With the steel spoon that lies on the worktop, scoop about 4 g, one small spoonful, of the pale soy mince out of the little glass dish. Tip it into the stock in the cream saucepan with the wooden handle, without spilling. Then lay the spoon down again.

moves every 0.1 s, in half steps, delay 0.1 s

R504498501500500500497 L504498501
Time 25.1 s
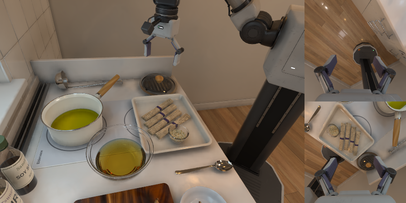C537 R513563392500600500415500552096e540482461 L650563272500600500415500552096e686467329

R507502495500502500500
R511508486502506498489
R520520469507512497500 L502500500
R530534451509520494488
R542546433512526490500
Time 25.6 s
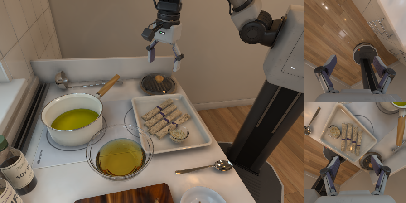C537 R515566387502600503418500558082e542479454 L650563272500600500415500552096e686467329

R549554420513532488487
R550558416511534488500
R550560416511534486488 L504498503
R550560416509534484500
R551562417507536483487
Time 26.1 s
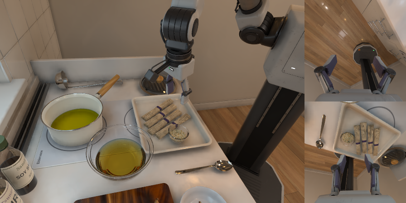C537 R527581366516598514438498579052e548476415 L650563272500600500415500552096e685467330

R551562417507536483500
R550562414506536483490
R547562420504534482500
R543562427504532482496
R539562440501528484500
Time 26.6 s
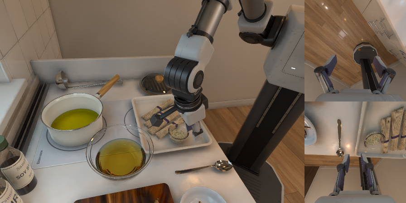C537 R541600342536592514468498595028e554496382 L650563272500600500415500552096e686467330

R530560453500524488500
R521554467500520490500
R514548480498514491500
R508536489497510495500
R505522493498506498500
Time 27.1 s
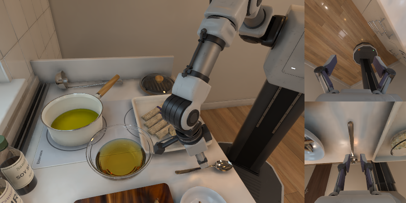C537 R546614333545589509482499598028e553508375 L650563272500600500415500552096e686467330

R503510496
R502504500
hold
hold
hold
hold
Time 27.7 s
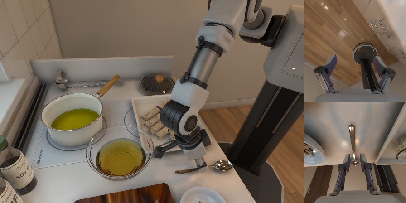C537 R546616332546588508484500599028e553511374 L650563272500600500415500552096e686467330

hold
R504496503
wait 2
R502498502
R502500502
R502504500
R502508498
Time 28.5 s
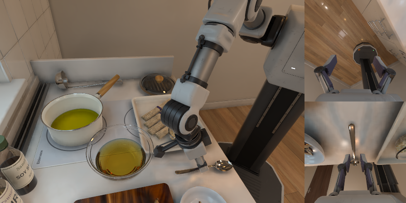C537 R546616333546588507484500599028e553510374 L650563272500600500415500552096e686467330

R502510498
R504510499
R504508499
R502508500
R502510500
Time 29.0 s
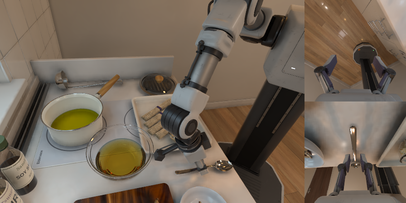C537 R547619332546588508484500599028e553513372 L650563272500600500415500552096e686467330

R502510502
R502510502
R502508502
R502498502
hold
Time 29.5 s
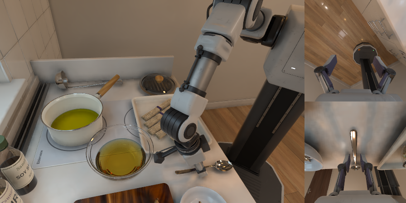C537 R547621332546588507484500599028e553515372 L650563272500600500415500552096e686467330

hold
hold
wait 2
R502498500500500500472
hold
R502498502
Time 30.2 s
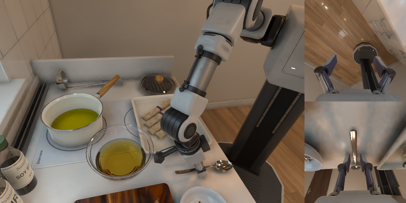C537 R547621332546588507484500599025e553515372 L650563272500600500415500552096e686467330

hold
hold
hold
R502490502
R499478504500502502500
R494460511499506506500
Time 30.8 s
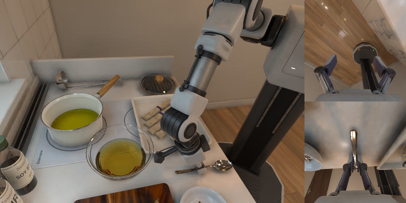C537 R547620332546589507484500599007e553513373 L650563272500600500415500552096e686467330

R488444520499510514500
R476428536499516526500
R468418549499522536500
R466418558499528545500
R467424565502532549500
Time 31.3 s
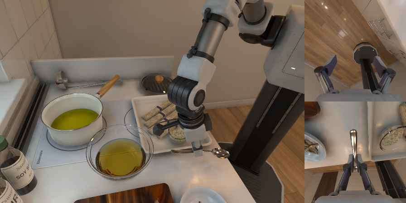C537 R541603340526597500499500600007e555489387 L650563272500600500415500552096e686467330

R471434564508534553500
R476444560512534553500
R481452553514534554500
R484458550516534552500
R487464544520534551500
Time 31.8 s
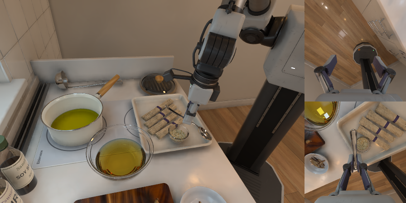C537 R534590355485599504526500596007e566474395 L650563272500600500415500552096e686467329

R490468539522534551500
R494472531525534550500
R495478525527534546500
R492486519530532543500
R489494512531530539500
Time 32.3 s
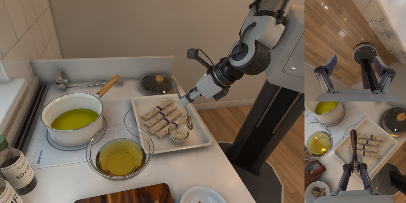C537 R531581364448577537557500582007e587476380 L650563272500600500415500552096e686467330

R490504508526526534500
R491510506522520525500
R493510507515514515500
R495508505508508510500
R497504505
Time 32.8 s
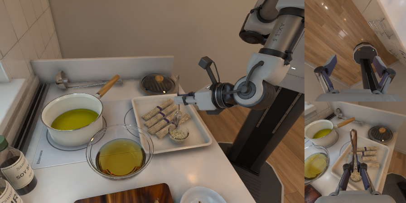C537 R529583366442555560572499570007e586487370 L650563271500600500415500552096e686467330

hold
R502498502500500500500
hold
R500500500
R500506502
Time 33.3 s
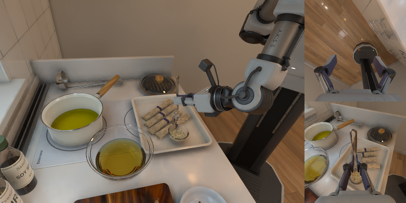C537 R529583366442553562573500569007e585489369 L650563272500600500415500552096e686467330

R502514502
R502524502500502500500
R502530502
R504532503
R504528501498500498500
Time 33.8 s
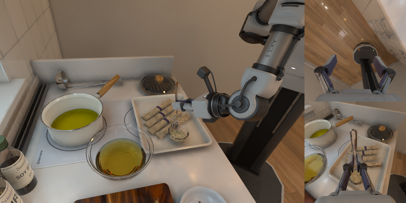C537 R529589366442553562573500568007e583492367 L650563272500600500415500552096e686467330

R504524501495500495500
R499522504489500492500
R492518511481500484500
R486512518473500474500
R481510523466500469500
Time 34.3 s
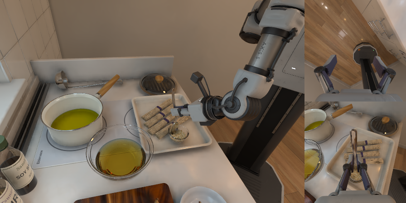C537 R528596367448564557573500568007e579493368 L650563271500600500415500552096e686467330

R481514525464500466500
R484518521462500464500
R486520520462500464500
R486524518462500466500
R486526518462500466500
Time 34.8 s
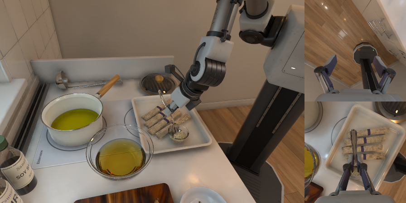C537 R523601372474592530573499568007e558483390 L650563272500600500415500552096e686467330

R489526516464500466500
R491526515467500469500
R492518511471500474500
R494510509474500476500
R496504509479500482500
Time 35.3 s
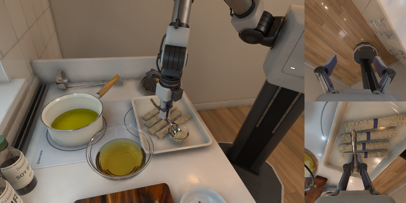C537 R520607375502600500573499568007e535489419 L650563272500600500415500552096e686467329

R496498509484500487500
R496496509486500487500
R496498509487500485500
R496504509481502482500
R496508507478502479500
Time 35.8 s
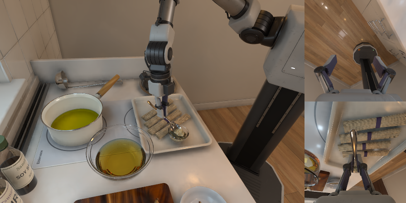C537 R518608377516597484573499569007e527497436 L650563272500600500415500552096e686467329

R496512507474500476500
R499514506474500476500
R501514504474500476500
R504512503474500476500
R506510501478500479500
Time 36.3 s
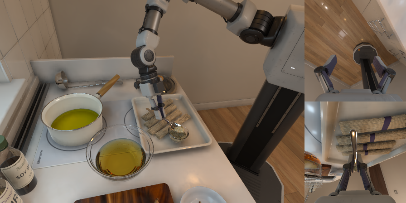C537 R517612379537585463573499568007e521510450 L650563272500600500415500552096e686467329

R504506501485500485500
R502500500491500494500
hold
hold
hold
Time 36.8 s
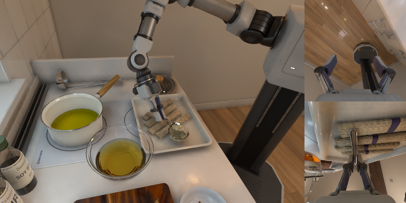C537 R517613378544578454573499568007e520515453 L650563272500600500415500552096e686467329

hold
R505496503
hold
hold
hold
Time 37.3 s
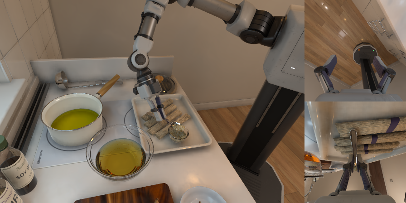C537 R517613379544578454573499568007e520515453 L650563272500600500415500552096e686467329

R497490504500502498500
R489482506500504500500
R478472508500506500500
R469460512502510502500
R458446516502514502500
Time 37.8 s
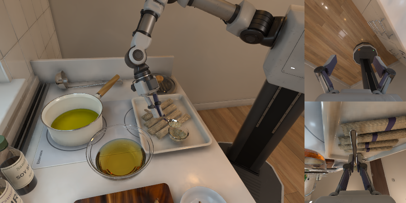C537 R512608380541578453576499565007e521516459 L650563272500600500415500552096e686467329

R447434518502516502500
R441430519504518501500
R442430517504518501500
R440436516504518503500
R435442518504520503500
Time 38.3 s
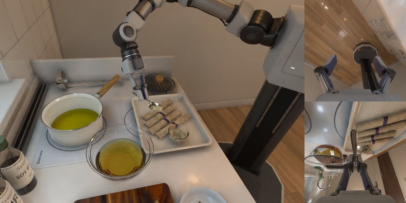C537 R498593384533580449585498553007e523517468 L650563272500600500415500552096e686467329

R431454519504522503500
R427464518504524503500
R423476517504526503500
R419486518504526503500
R419494516505526503500
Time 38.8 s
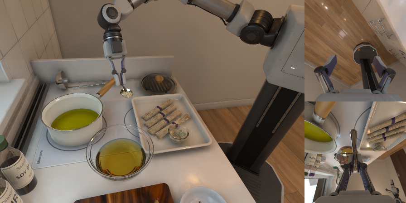C537 R477583389521582446594498534007e523514467 L650563272500600500415500552096e686467329

R420496514505526503500
R422502513505526503500
R426510512504526503500
R433518511505524503500
R437524510507520505500
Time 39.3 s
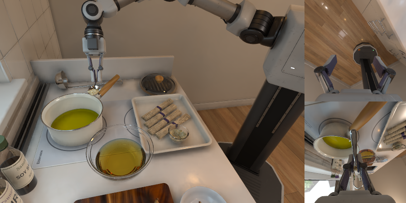C537 R454585393507584447600498509007e520515451 L650563272500600500415500552096e686467329

R447522508513518507500
R460516506518514510500
R475504503530510514500
R487492504537508518500
R500482498545504519500
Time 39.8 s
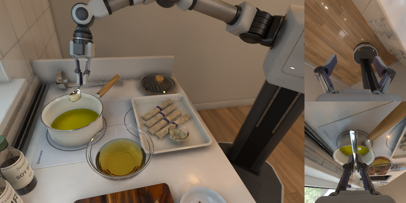C537 R443589394495593462600505498007e518517441 L650563272500600500415500552096e686467329

R507476493553502521500
R513474488556500524500
R516474483554500523500
R516478481553500523500
R518480479553500521500
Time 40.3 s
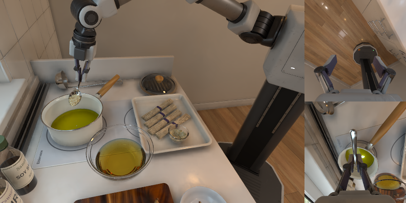C537 R445583391473596512596526505007e524506424 L650563272500600500415500552096e686467329

R519482475551500520500
R520484473549500520500
R520486471549500522500
R520490469547498522500
R522494470547500520500
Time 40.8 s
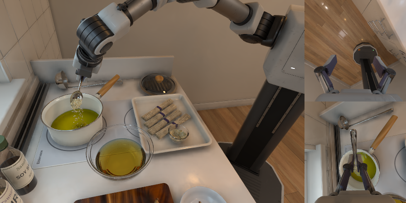C537 R449579384458577548591538518007e529508406 L650563272500600500415500552096e686467330

R522496472545500519500
R517500475538500516500
R514502480530500512500
R511502488520500510500
R509500494513500507500
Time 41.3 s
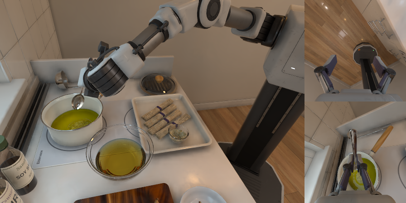C537 R452580377449549570585542532007e535520388 L650563272500600500415500552096e686467330

R507496497507500504500
R506496501
hold
hold
hold
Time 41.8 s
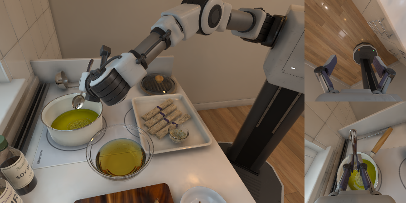C537 R453580376448545573584542534008e536524385 L650563272500600500415500552096e686467330

R510486502500498500500
R518472502498496498500
R536456501499494494500
R555448501500490490500
R574450499500486488500
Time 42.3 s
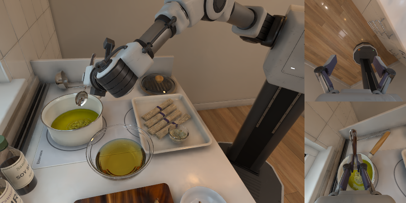C537 R459573376446547570584539539008e539510389 L650563272500600500415500552096e686467330

R588460497503482486500
R599474495506482483500
R604490492506480481500
R604500488508480481500
R607506487509480484500
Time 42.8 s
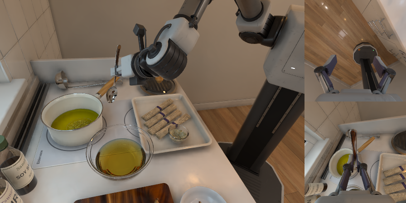C537 R482567375440552561580527554008e548491392 L650563272500600500415500552096e686467330

R607514485509480484500
R607520483509480484500
R608524481511480486500
R608526481513480486500
R602530482513480488500
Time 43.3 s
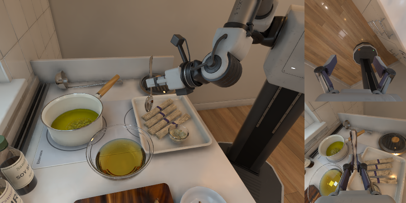C537 R509572370436554555569511571008e568481384 L650563272500600500415500552096e686467330

R591534482512484490500
R568536487510488492500
R544536493505492495500
R521530496
R506520499500500498500
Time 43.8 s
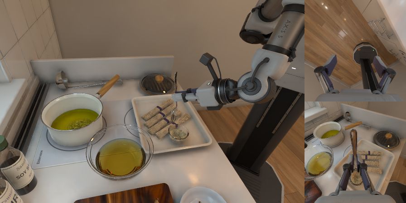C537 R528581366432553551561501580008e589484372 L650563271500600500415500552096e686467330

R502510502500500498500
hold
hold
hold
hold
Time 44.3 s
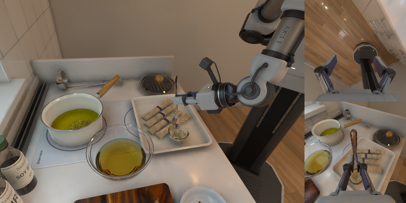C537 R528583366433553551561500580008e589486370 L650563272500600500415500552096e686467330

hold
R498500502
hold
hold
hold
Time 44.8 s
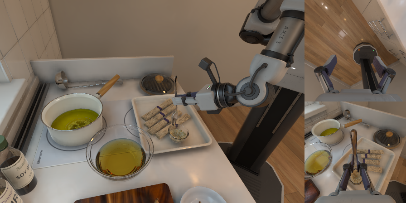C537 R528583366433553551561500579008e589486370 L650563272500600500415500552096e686467330

hold
hold
hold
hold
hold
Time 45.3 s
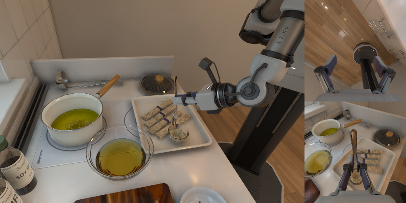C537 R528583366433553551561500580008e589486370 L650563272500600500415500552096e686467330

hold
hold
hold
hold
hold
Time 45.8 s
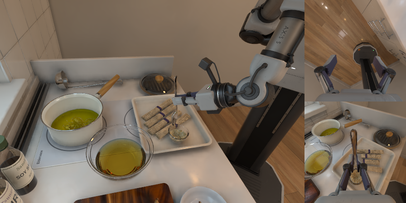C537 R528583366433553551561500580008e589486370 L650563272500600500415500552096e686467330

hold
hold
hold
hold
hold
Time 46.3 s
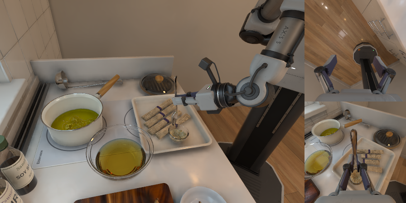C537 R528583366433553551561500580008e589486370 L650563272500600500415500552096e686467330

hold
hold
hold
hold
hold
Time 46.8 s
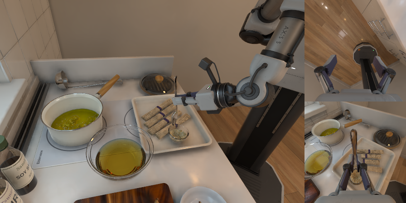C537 R528583366433553551561500580008e589486370 L650563272500600500415500552096e686467330

hold
hold
hold
hold
hold
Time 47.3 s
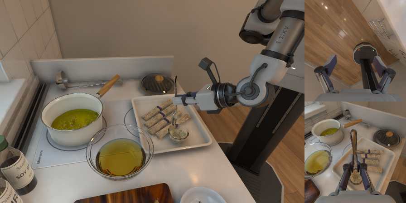C537 R528583366433553551561500580008e589486370 L650563272500600500415500552096e686467330

hold
hold
hold
hold
hold
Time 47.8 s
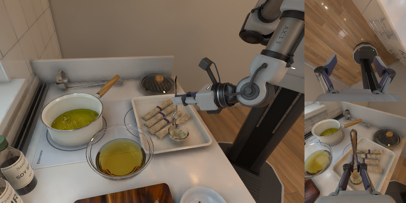C537 R528583366433553551561500580008e589486370 L650563272500600500415500552096e686467330

hold
hold
hold
hold
hold
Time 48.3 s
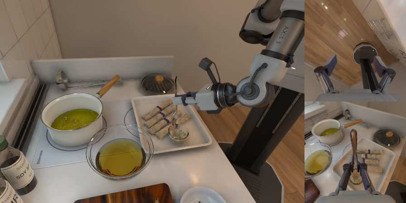C537 R528583366433553551561500580008e589486370 L650563272500600500415500552096e686467330

hold
hold
hold
hold
hold
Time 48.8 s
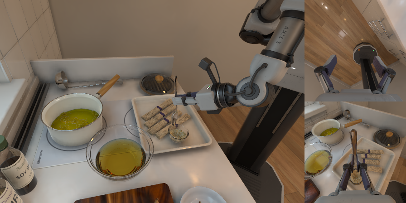C537 R528583366433553551561500580008e589486370 L650563272500600500415500552096e686467330

hold
hold
hold
hold
hold
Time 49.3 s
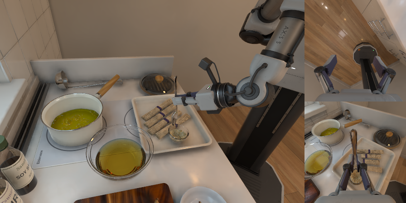C537 R528583366433553551561500580008e589486370 L650563272500600500415500552096e686467330

hold
hold
hold
hold
hold
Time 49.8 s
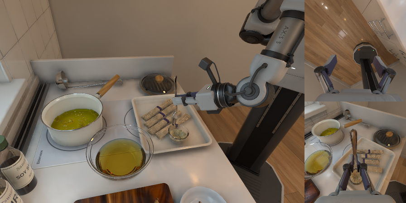C537 R528583366433553551561500580008e589486370 L650563272500600500415500552096e686467330

hold
hold
hold
hold
hold
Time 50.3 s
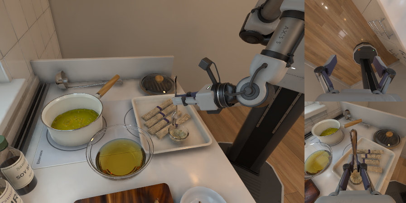C537 R528583366433553551561500580008e589486370 L650563272500600500415500552096e686467330

hold
hold
hold
R502506502
R502514502
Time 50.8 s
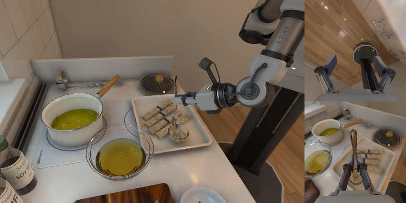C537 R528584366433553551561500579008e588486370 L650563272500600500415500552096e686467330

R502524500
R502528500
R504530499
R504528499498498500500
R504524501
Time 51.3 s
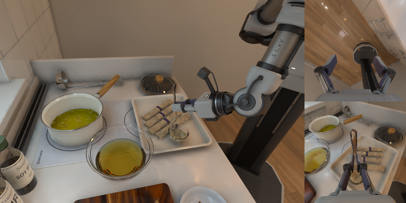C537 R528590365433553551561500580008e587491367 L650563272500600500415500552096e686467330

R502522502495500495500
R496518507489500485500
R489514512482500476500
R482512517478500469500
R478512518473500464500
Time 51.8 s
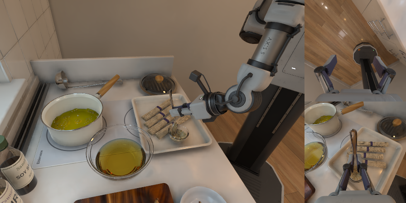C537 R527596366440566545560500580008e582490369 L650563271500600500415500552096e686467330

R480512518471500462500
R482516517471500462500
R483520515471500462500
R483524513471500462500
R485526513471500462500
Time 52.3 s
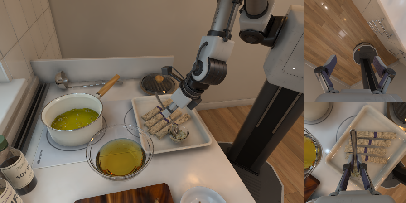C537 R521602371472594522560499580008e552483397 L650563272500600500415500552096e686467329

R487526514471500463500
R489524512472500466500
R490518510476500469500
R493510507479500473500
R494504507484500478500
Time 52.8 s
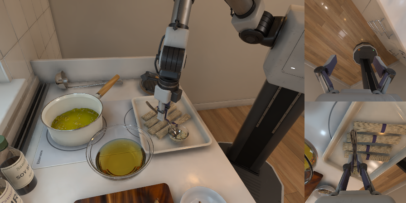C537 R517607373501600500560500580008e536489417 L650563272500600500415500552096e686467329

R496498507489500484500
R496494507491500486500
R494496507489500485500
R495500507487500485500
R495506507486500481500
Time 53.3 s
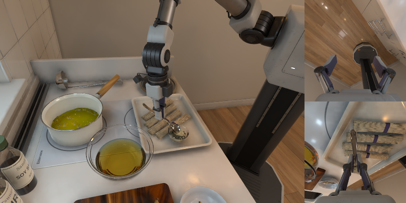C537 R515608375516598488560500580008e529495429 L650563272500600500415500552096e686467329

R496510507482500476500
R499514506481500472500
R501514504479500471500
R502512502479500471500
R504510503479500473500
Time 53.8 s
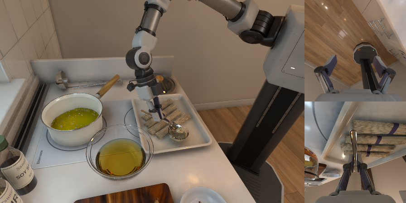C537 R514611376539588472560499580008e523506438 L650563272500600500415500552096e686467329

R504508501482500478500
R504506501487500485500
hold
R504498501498500498500
hold
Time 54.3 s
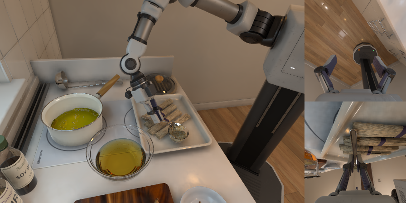C537 R514613376551578463560499580008e520513439 L650563272500600500415500552096e686467329

hold
hold
hold
R504496501
hold
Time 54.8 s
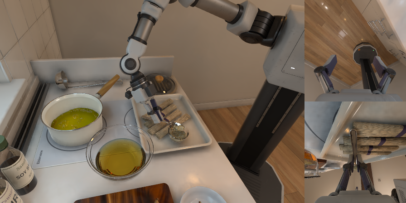C537 R514613376551577463560499580008e520513438 L650563272500600500415500552096e686467329

hold
hold
hold
hold
hold
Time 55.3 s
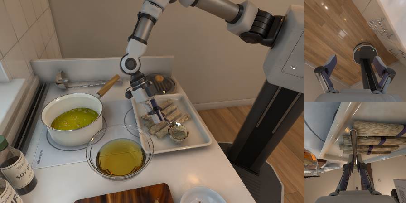C537 R514613376551577463560499580008e520513438 L650563272500600500415500552096e686467329

hold
hold
hold
hold
hold
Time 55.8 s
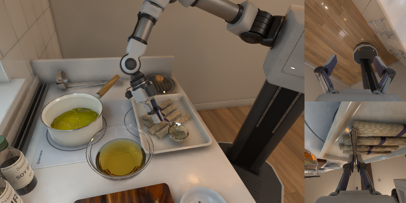C537 R514613376551577463560499580008e520513438 L650563272500600500415500552096e686467329

hold
hold
hold
hold
hold
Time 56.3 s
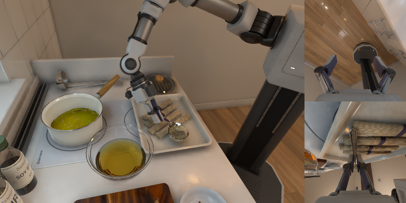C537 R514613376551577463560499580008e520513438 L650563272500600500415500552096e686467329

hold
hold
hold
hold
hold
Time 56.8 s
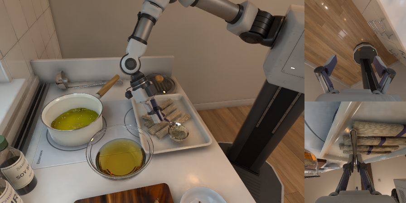C537 R514613376551577463560499580008e520513438 L650563272500600500415500552096e686467329

hold
hold
hold
hold
hold
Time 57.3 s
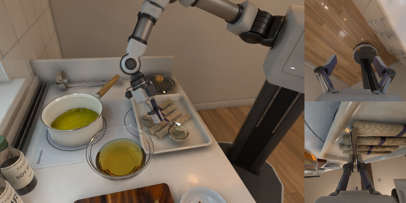C537 R514613376551577463560499580008e520513438 L650563272500600500415500552096e686467329

hold
hold
hold
hold
hold
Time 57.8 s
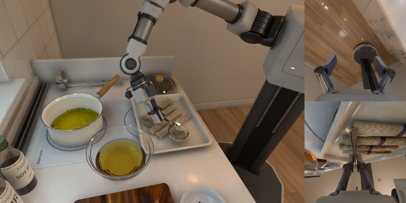C537 R514613376551577463560499580008e520513438 L650563272500600500415500552096e686467329

hold
hold
hold
hold
hold
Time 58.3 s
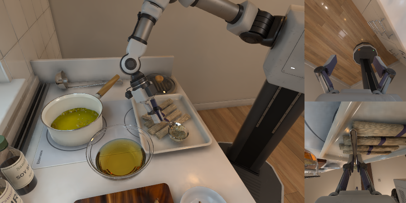C537 R514613376551577463560499580008e520513438 L650563272500600500415500552096e686467329

hold
hold
hold
hold
hold
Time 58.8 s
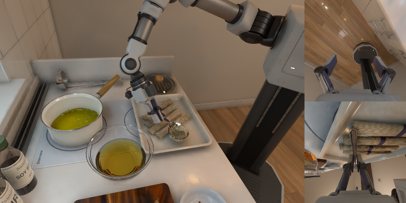C537 R514613376551577463560499580008e520513438 L650563272500600500415500552096e686467329

hold
hold
hold
hold
hold
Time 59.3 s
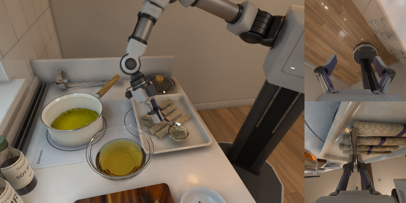C537 R514613376551577463560499580008e520513438 L650563272500600500415500552096e686467329

hold
hold
hold
hold
hold
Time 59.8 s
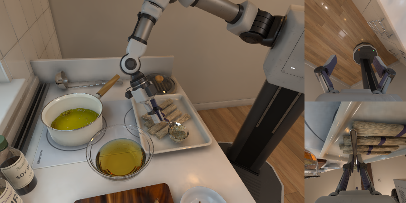C537 R514613376551577463560499580008e520513438 L650563272500600500415500552096e686467329

hold
hold
hold
hold
hold
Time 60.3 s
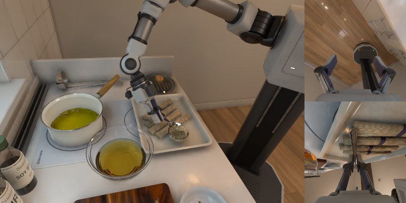C537 R514613376551577463560499580008e520513438 L650563272500600500415500552096e686467329

hold
hold
R499490504500502500500
R491482506500506500500
R480472510500508502500
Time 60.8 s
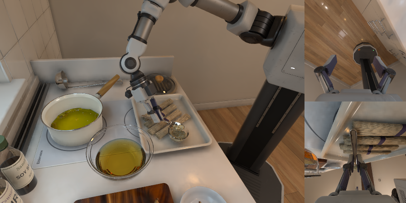C537 R514612376551577462561499579008e520513439 L650563272500600500415500552096e686467329

R469462514502512502500
R460450516502516502500
R451440519502518502500
R445434520502520502500
R445432522504522501500
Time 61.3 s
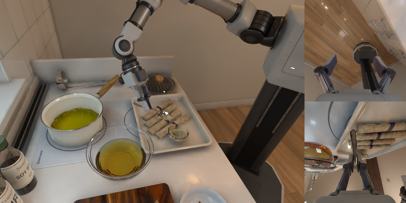C537 R503600380544579456571500571008e521512451 L650563272500600500415500552096e686467329

R443436521504522501500
R441442521504522503500
R437450520504524503500
R437462520504526503500
R433474521504528503500
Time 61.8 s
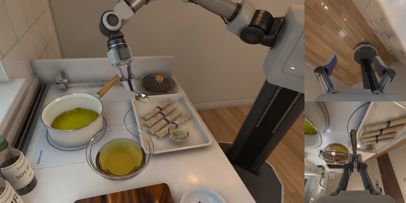C537 R484585386531581450586499552008e523511461 L650563272500600500415500552096e686467329

R429484520504530503500
R425490520504530503500
R425492518505530503500
R430498514505530503500
R432504513504530503500
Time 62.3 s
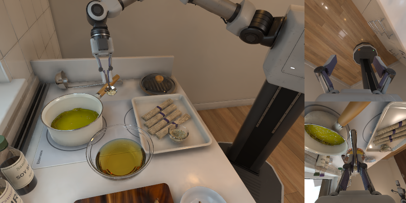C537 R465583390518583447596498529008e521512457 L650563272500600500415500552096e686467329

R434510511504528503500
R439518510505526503500
R445522509507524505500
R454522507511522506500
R464516505516518509500
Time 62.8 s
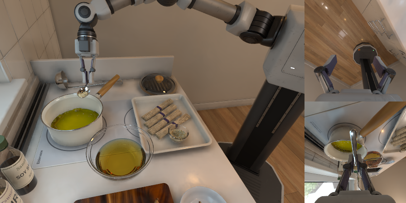C537 R448587393504586449600499506008e519517447 L650563272500600500415500552096e686467329

R475506503526512513500
R489494502536508515500
R500484500543504519500
R507478495549502520500
R512476492551500520500
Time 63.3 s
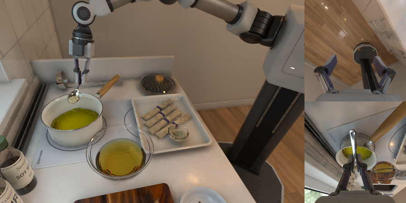C537 R443587394488596476599512498008e519514438 L650563272500600500415500552096e686467329

R515476487553500521500
R516476483551500522500
R517478479551500522500
R517480477549500520500
R519484475547500520500
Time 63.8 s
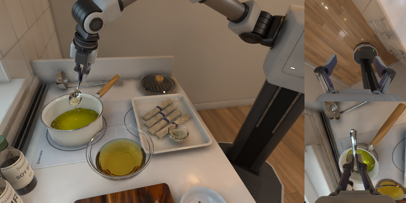C537 R446582390469593521595530507008e525506422 L650563272500600500415500552096e686467329

R519486475547500520500
R520488473545500519500
R520490471545500519500
R520494471545500519500
R520498471541498518500
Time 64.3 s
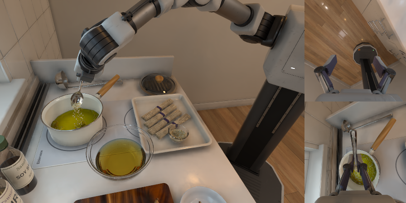C537 R450579382455570556589540522008e531510400 L650563272500600500415500552096e686467330

R517500477536498515500
R514500482530500512500
R511502488520500510500
R509500494511500506500
R507498497505500503500
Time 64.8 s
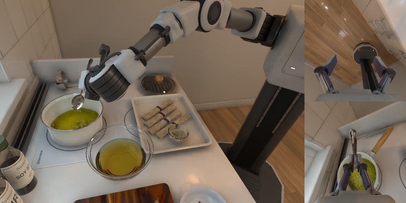C537 R452580376448546571584542534008e536522387 L650563272500600500415500552096e686467330

hold
hold
hold
R507484504498498500500
R513468505496496499500
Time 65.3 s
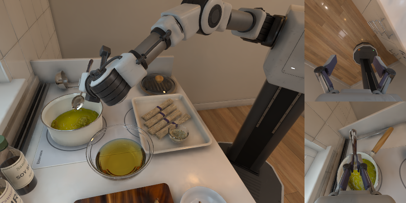C537 R453580376447545572584542535008e536524385 L650563272500600500415500552096e686467330

R523444507493492496500
R531426508489488494500
R543416509485482493500
R553422509482476488500
R564444509477470483500
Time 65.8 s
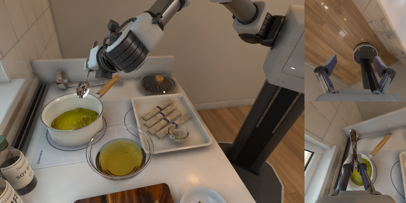C537 R460564377441554560581543541008e539501395 L650563272500600500415500552096e686467330

R570468508474464478500
R573490502473460474500
R574504497471458470500
R571512490474456468500
R571514484476456467500
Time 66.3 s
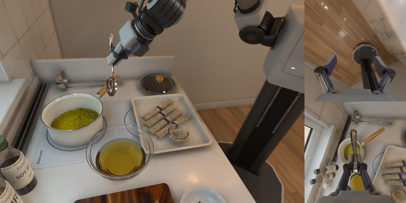C537 R478559378440577523571538559008e546477421 L650563272500600500415500552096e686467330

R570516475479454463500
R569520469481454462500
R567528462485456462500
R568536457487456461500
R569550451491456462500
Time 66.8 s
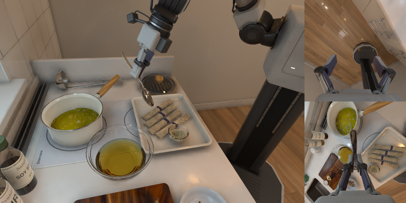C537 R496565370466593489553529579008e545474437 L650563272500600500415500552096e686467329

R570562447493458462500
R573572443497458463500
R573574441499460463500
R577576440501460464500
R580576439503462466500
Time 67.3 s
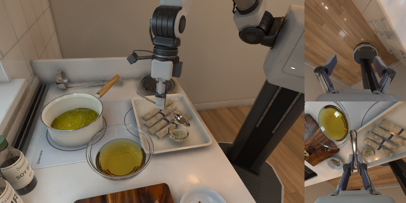C537 R515583355505598482528516595008e543479422 L650563272500600500415500552096e686467329

R580574439504464468500
R582574439506464469500
R583572441508466469500
R583572443510466471500
R571568451509472477500
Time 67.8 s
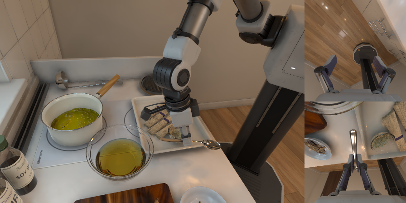C537 R536602339536593497499504600008e548494390 L650563272500600500415500552096e686467330

R558566463506480483500
R541560478502488488500
R523552488502492492500
R511540496
R504526501
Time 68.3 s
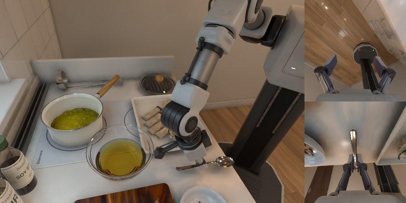C537 R547618332547588508484500599008e553511373 L650563272500600500415500552096e686467330

R502514502
R502506502
R502502500
hold
hold
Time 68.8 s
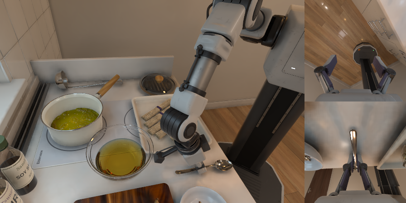C537 R547621332547588507484500599008e553515372 L650563272500600500415500552096e686467330

hold
R502496502500500500521
hold
R502498502
hold
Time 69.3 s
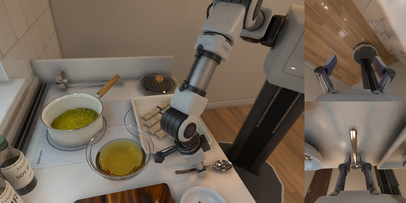C537 R547621332547588508484500599029e553515372 L650563272500600500415500552096e686467330

hold
R502492500
R502482502500500500504
R503466507
R506452511500500500520
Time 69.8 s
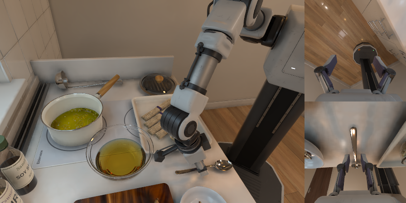C537 R547619332547588508484500599033e553513372 L650563272500600500415500552096e686467330

R514436523
R521426537500500500529
R525426546
R527436548500500500518
R522452541
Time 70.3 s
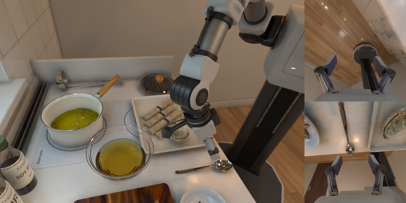C537 R551602340546588507484501599076e555497380 L650563272500600500415500552096e686467330

R517468528
R509482514
hold
hold
hold
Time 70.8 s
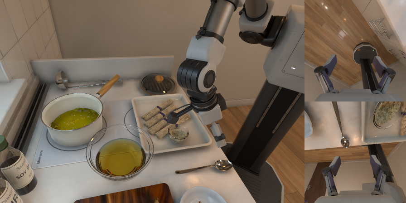C537 R554596345546588507484500599080e557488386 L650563272500600500415500552096e686467330

hold
hold
hold
hold
hold
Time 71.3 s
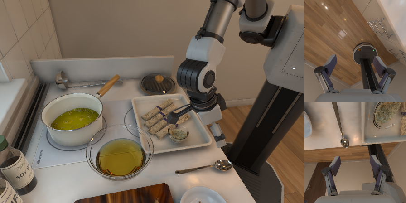C537 R554596345546588507484500599080e557488386 L650563272500600500415500552096e686467330

hold
hold
hold
hold
hold
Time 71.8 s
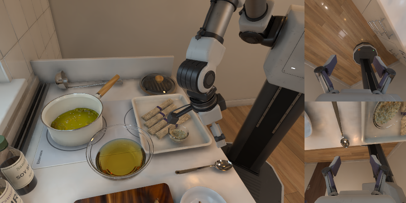C537 R554596345546588507484500599080e557488386 L650563272500600500415500552096e686467330

hold
hold
hold
hold
hold
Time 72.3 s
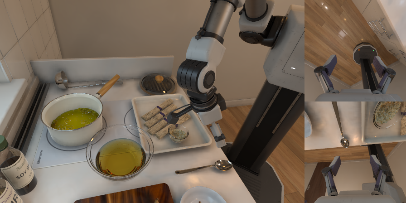C537 R554596345546588507484500599080e557488386 L650563272500600500415500552096e686467330

hold
hold
hold
hold
hold
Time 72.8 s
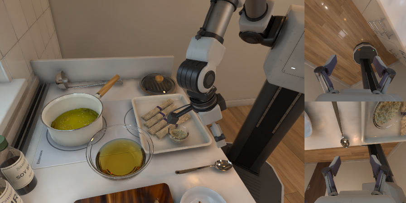C537 R554596345546588507484500599080e557488386 L650563272500600500415500552096e686467330

hold
hold
hold
hold
hold
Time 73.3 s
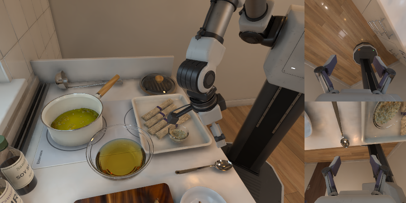C537 R554596345546588507484500599080e557488386 L650563272500600500415500552096e686467330

hold
hold
hold
hold
hold
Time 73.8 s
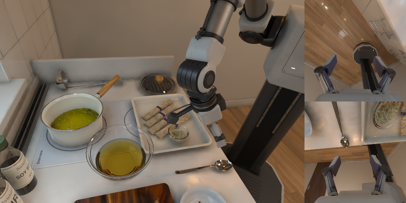C537 R554596345546588507484500599080e557488386 L650563272500600500415500552096e686467330

hold
hold
hold
hold
hold
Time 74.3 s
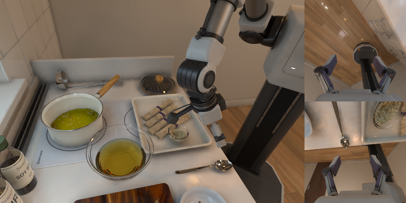C537 R554596345546588507484500599080e557488386 L650563272500600500415500552096e686467330

hold
hold
hold
hold
hold
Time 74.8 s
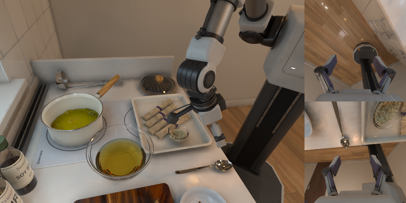C537 R554596345546588507484500599080e557488386 L650563272500600500415500552096e686467330

hold
hold
hold
hold
hold
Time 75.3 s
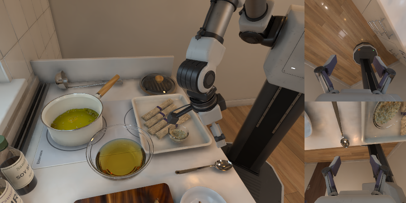C537 R554596345546588507484500599080e557488386 L650563272500600500415500552096e686467330

hold
hold
hold
hold
hold
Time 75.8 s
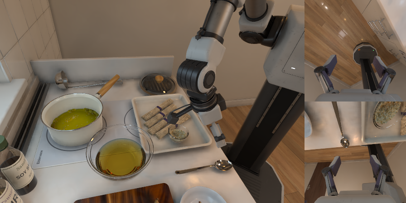C537 R554596345546588507484500599080e557488386 L650563272500600500415500552096e686467330

hold
hold
hold
hold
hold
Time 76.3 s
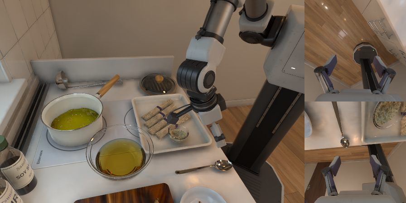C537 R554596345546588507484500599080e557488386 L650563272500600500415500552096e686467330

hold
hold
hold
hold
hold
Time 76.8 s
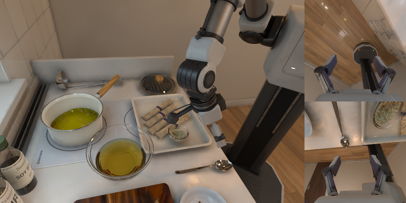C537 R554596345546588507484500599080e557488386 L650563272500600500415500552096e686467330

hold
hold
hold
hold
hold
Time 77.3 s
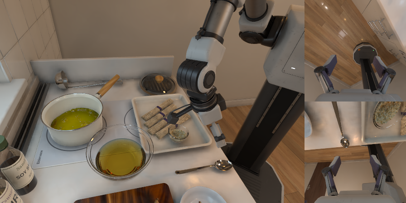C537 R554596345546588507484500599080e557488386 L650563272500600500415500552096e686467330

hold
hold
hold
hold
hold
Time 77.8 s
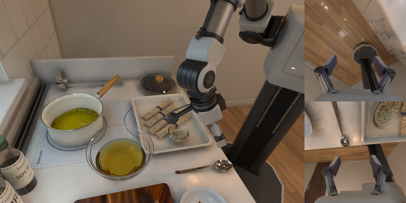C537 R554596345546588507484500599080e557488386 L650563272500600500415500552096e686467330

hold
hold
hold
hold
hold
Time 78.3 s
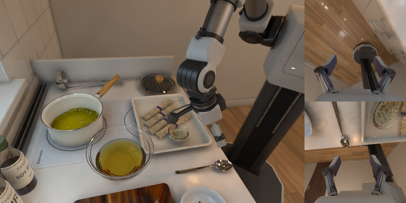C537 R554596345546588507484500599080e557488386 L650563272500600500415500552096e686467330

done
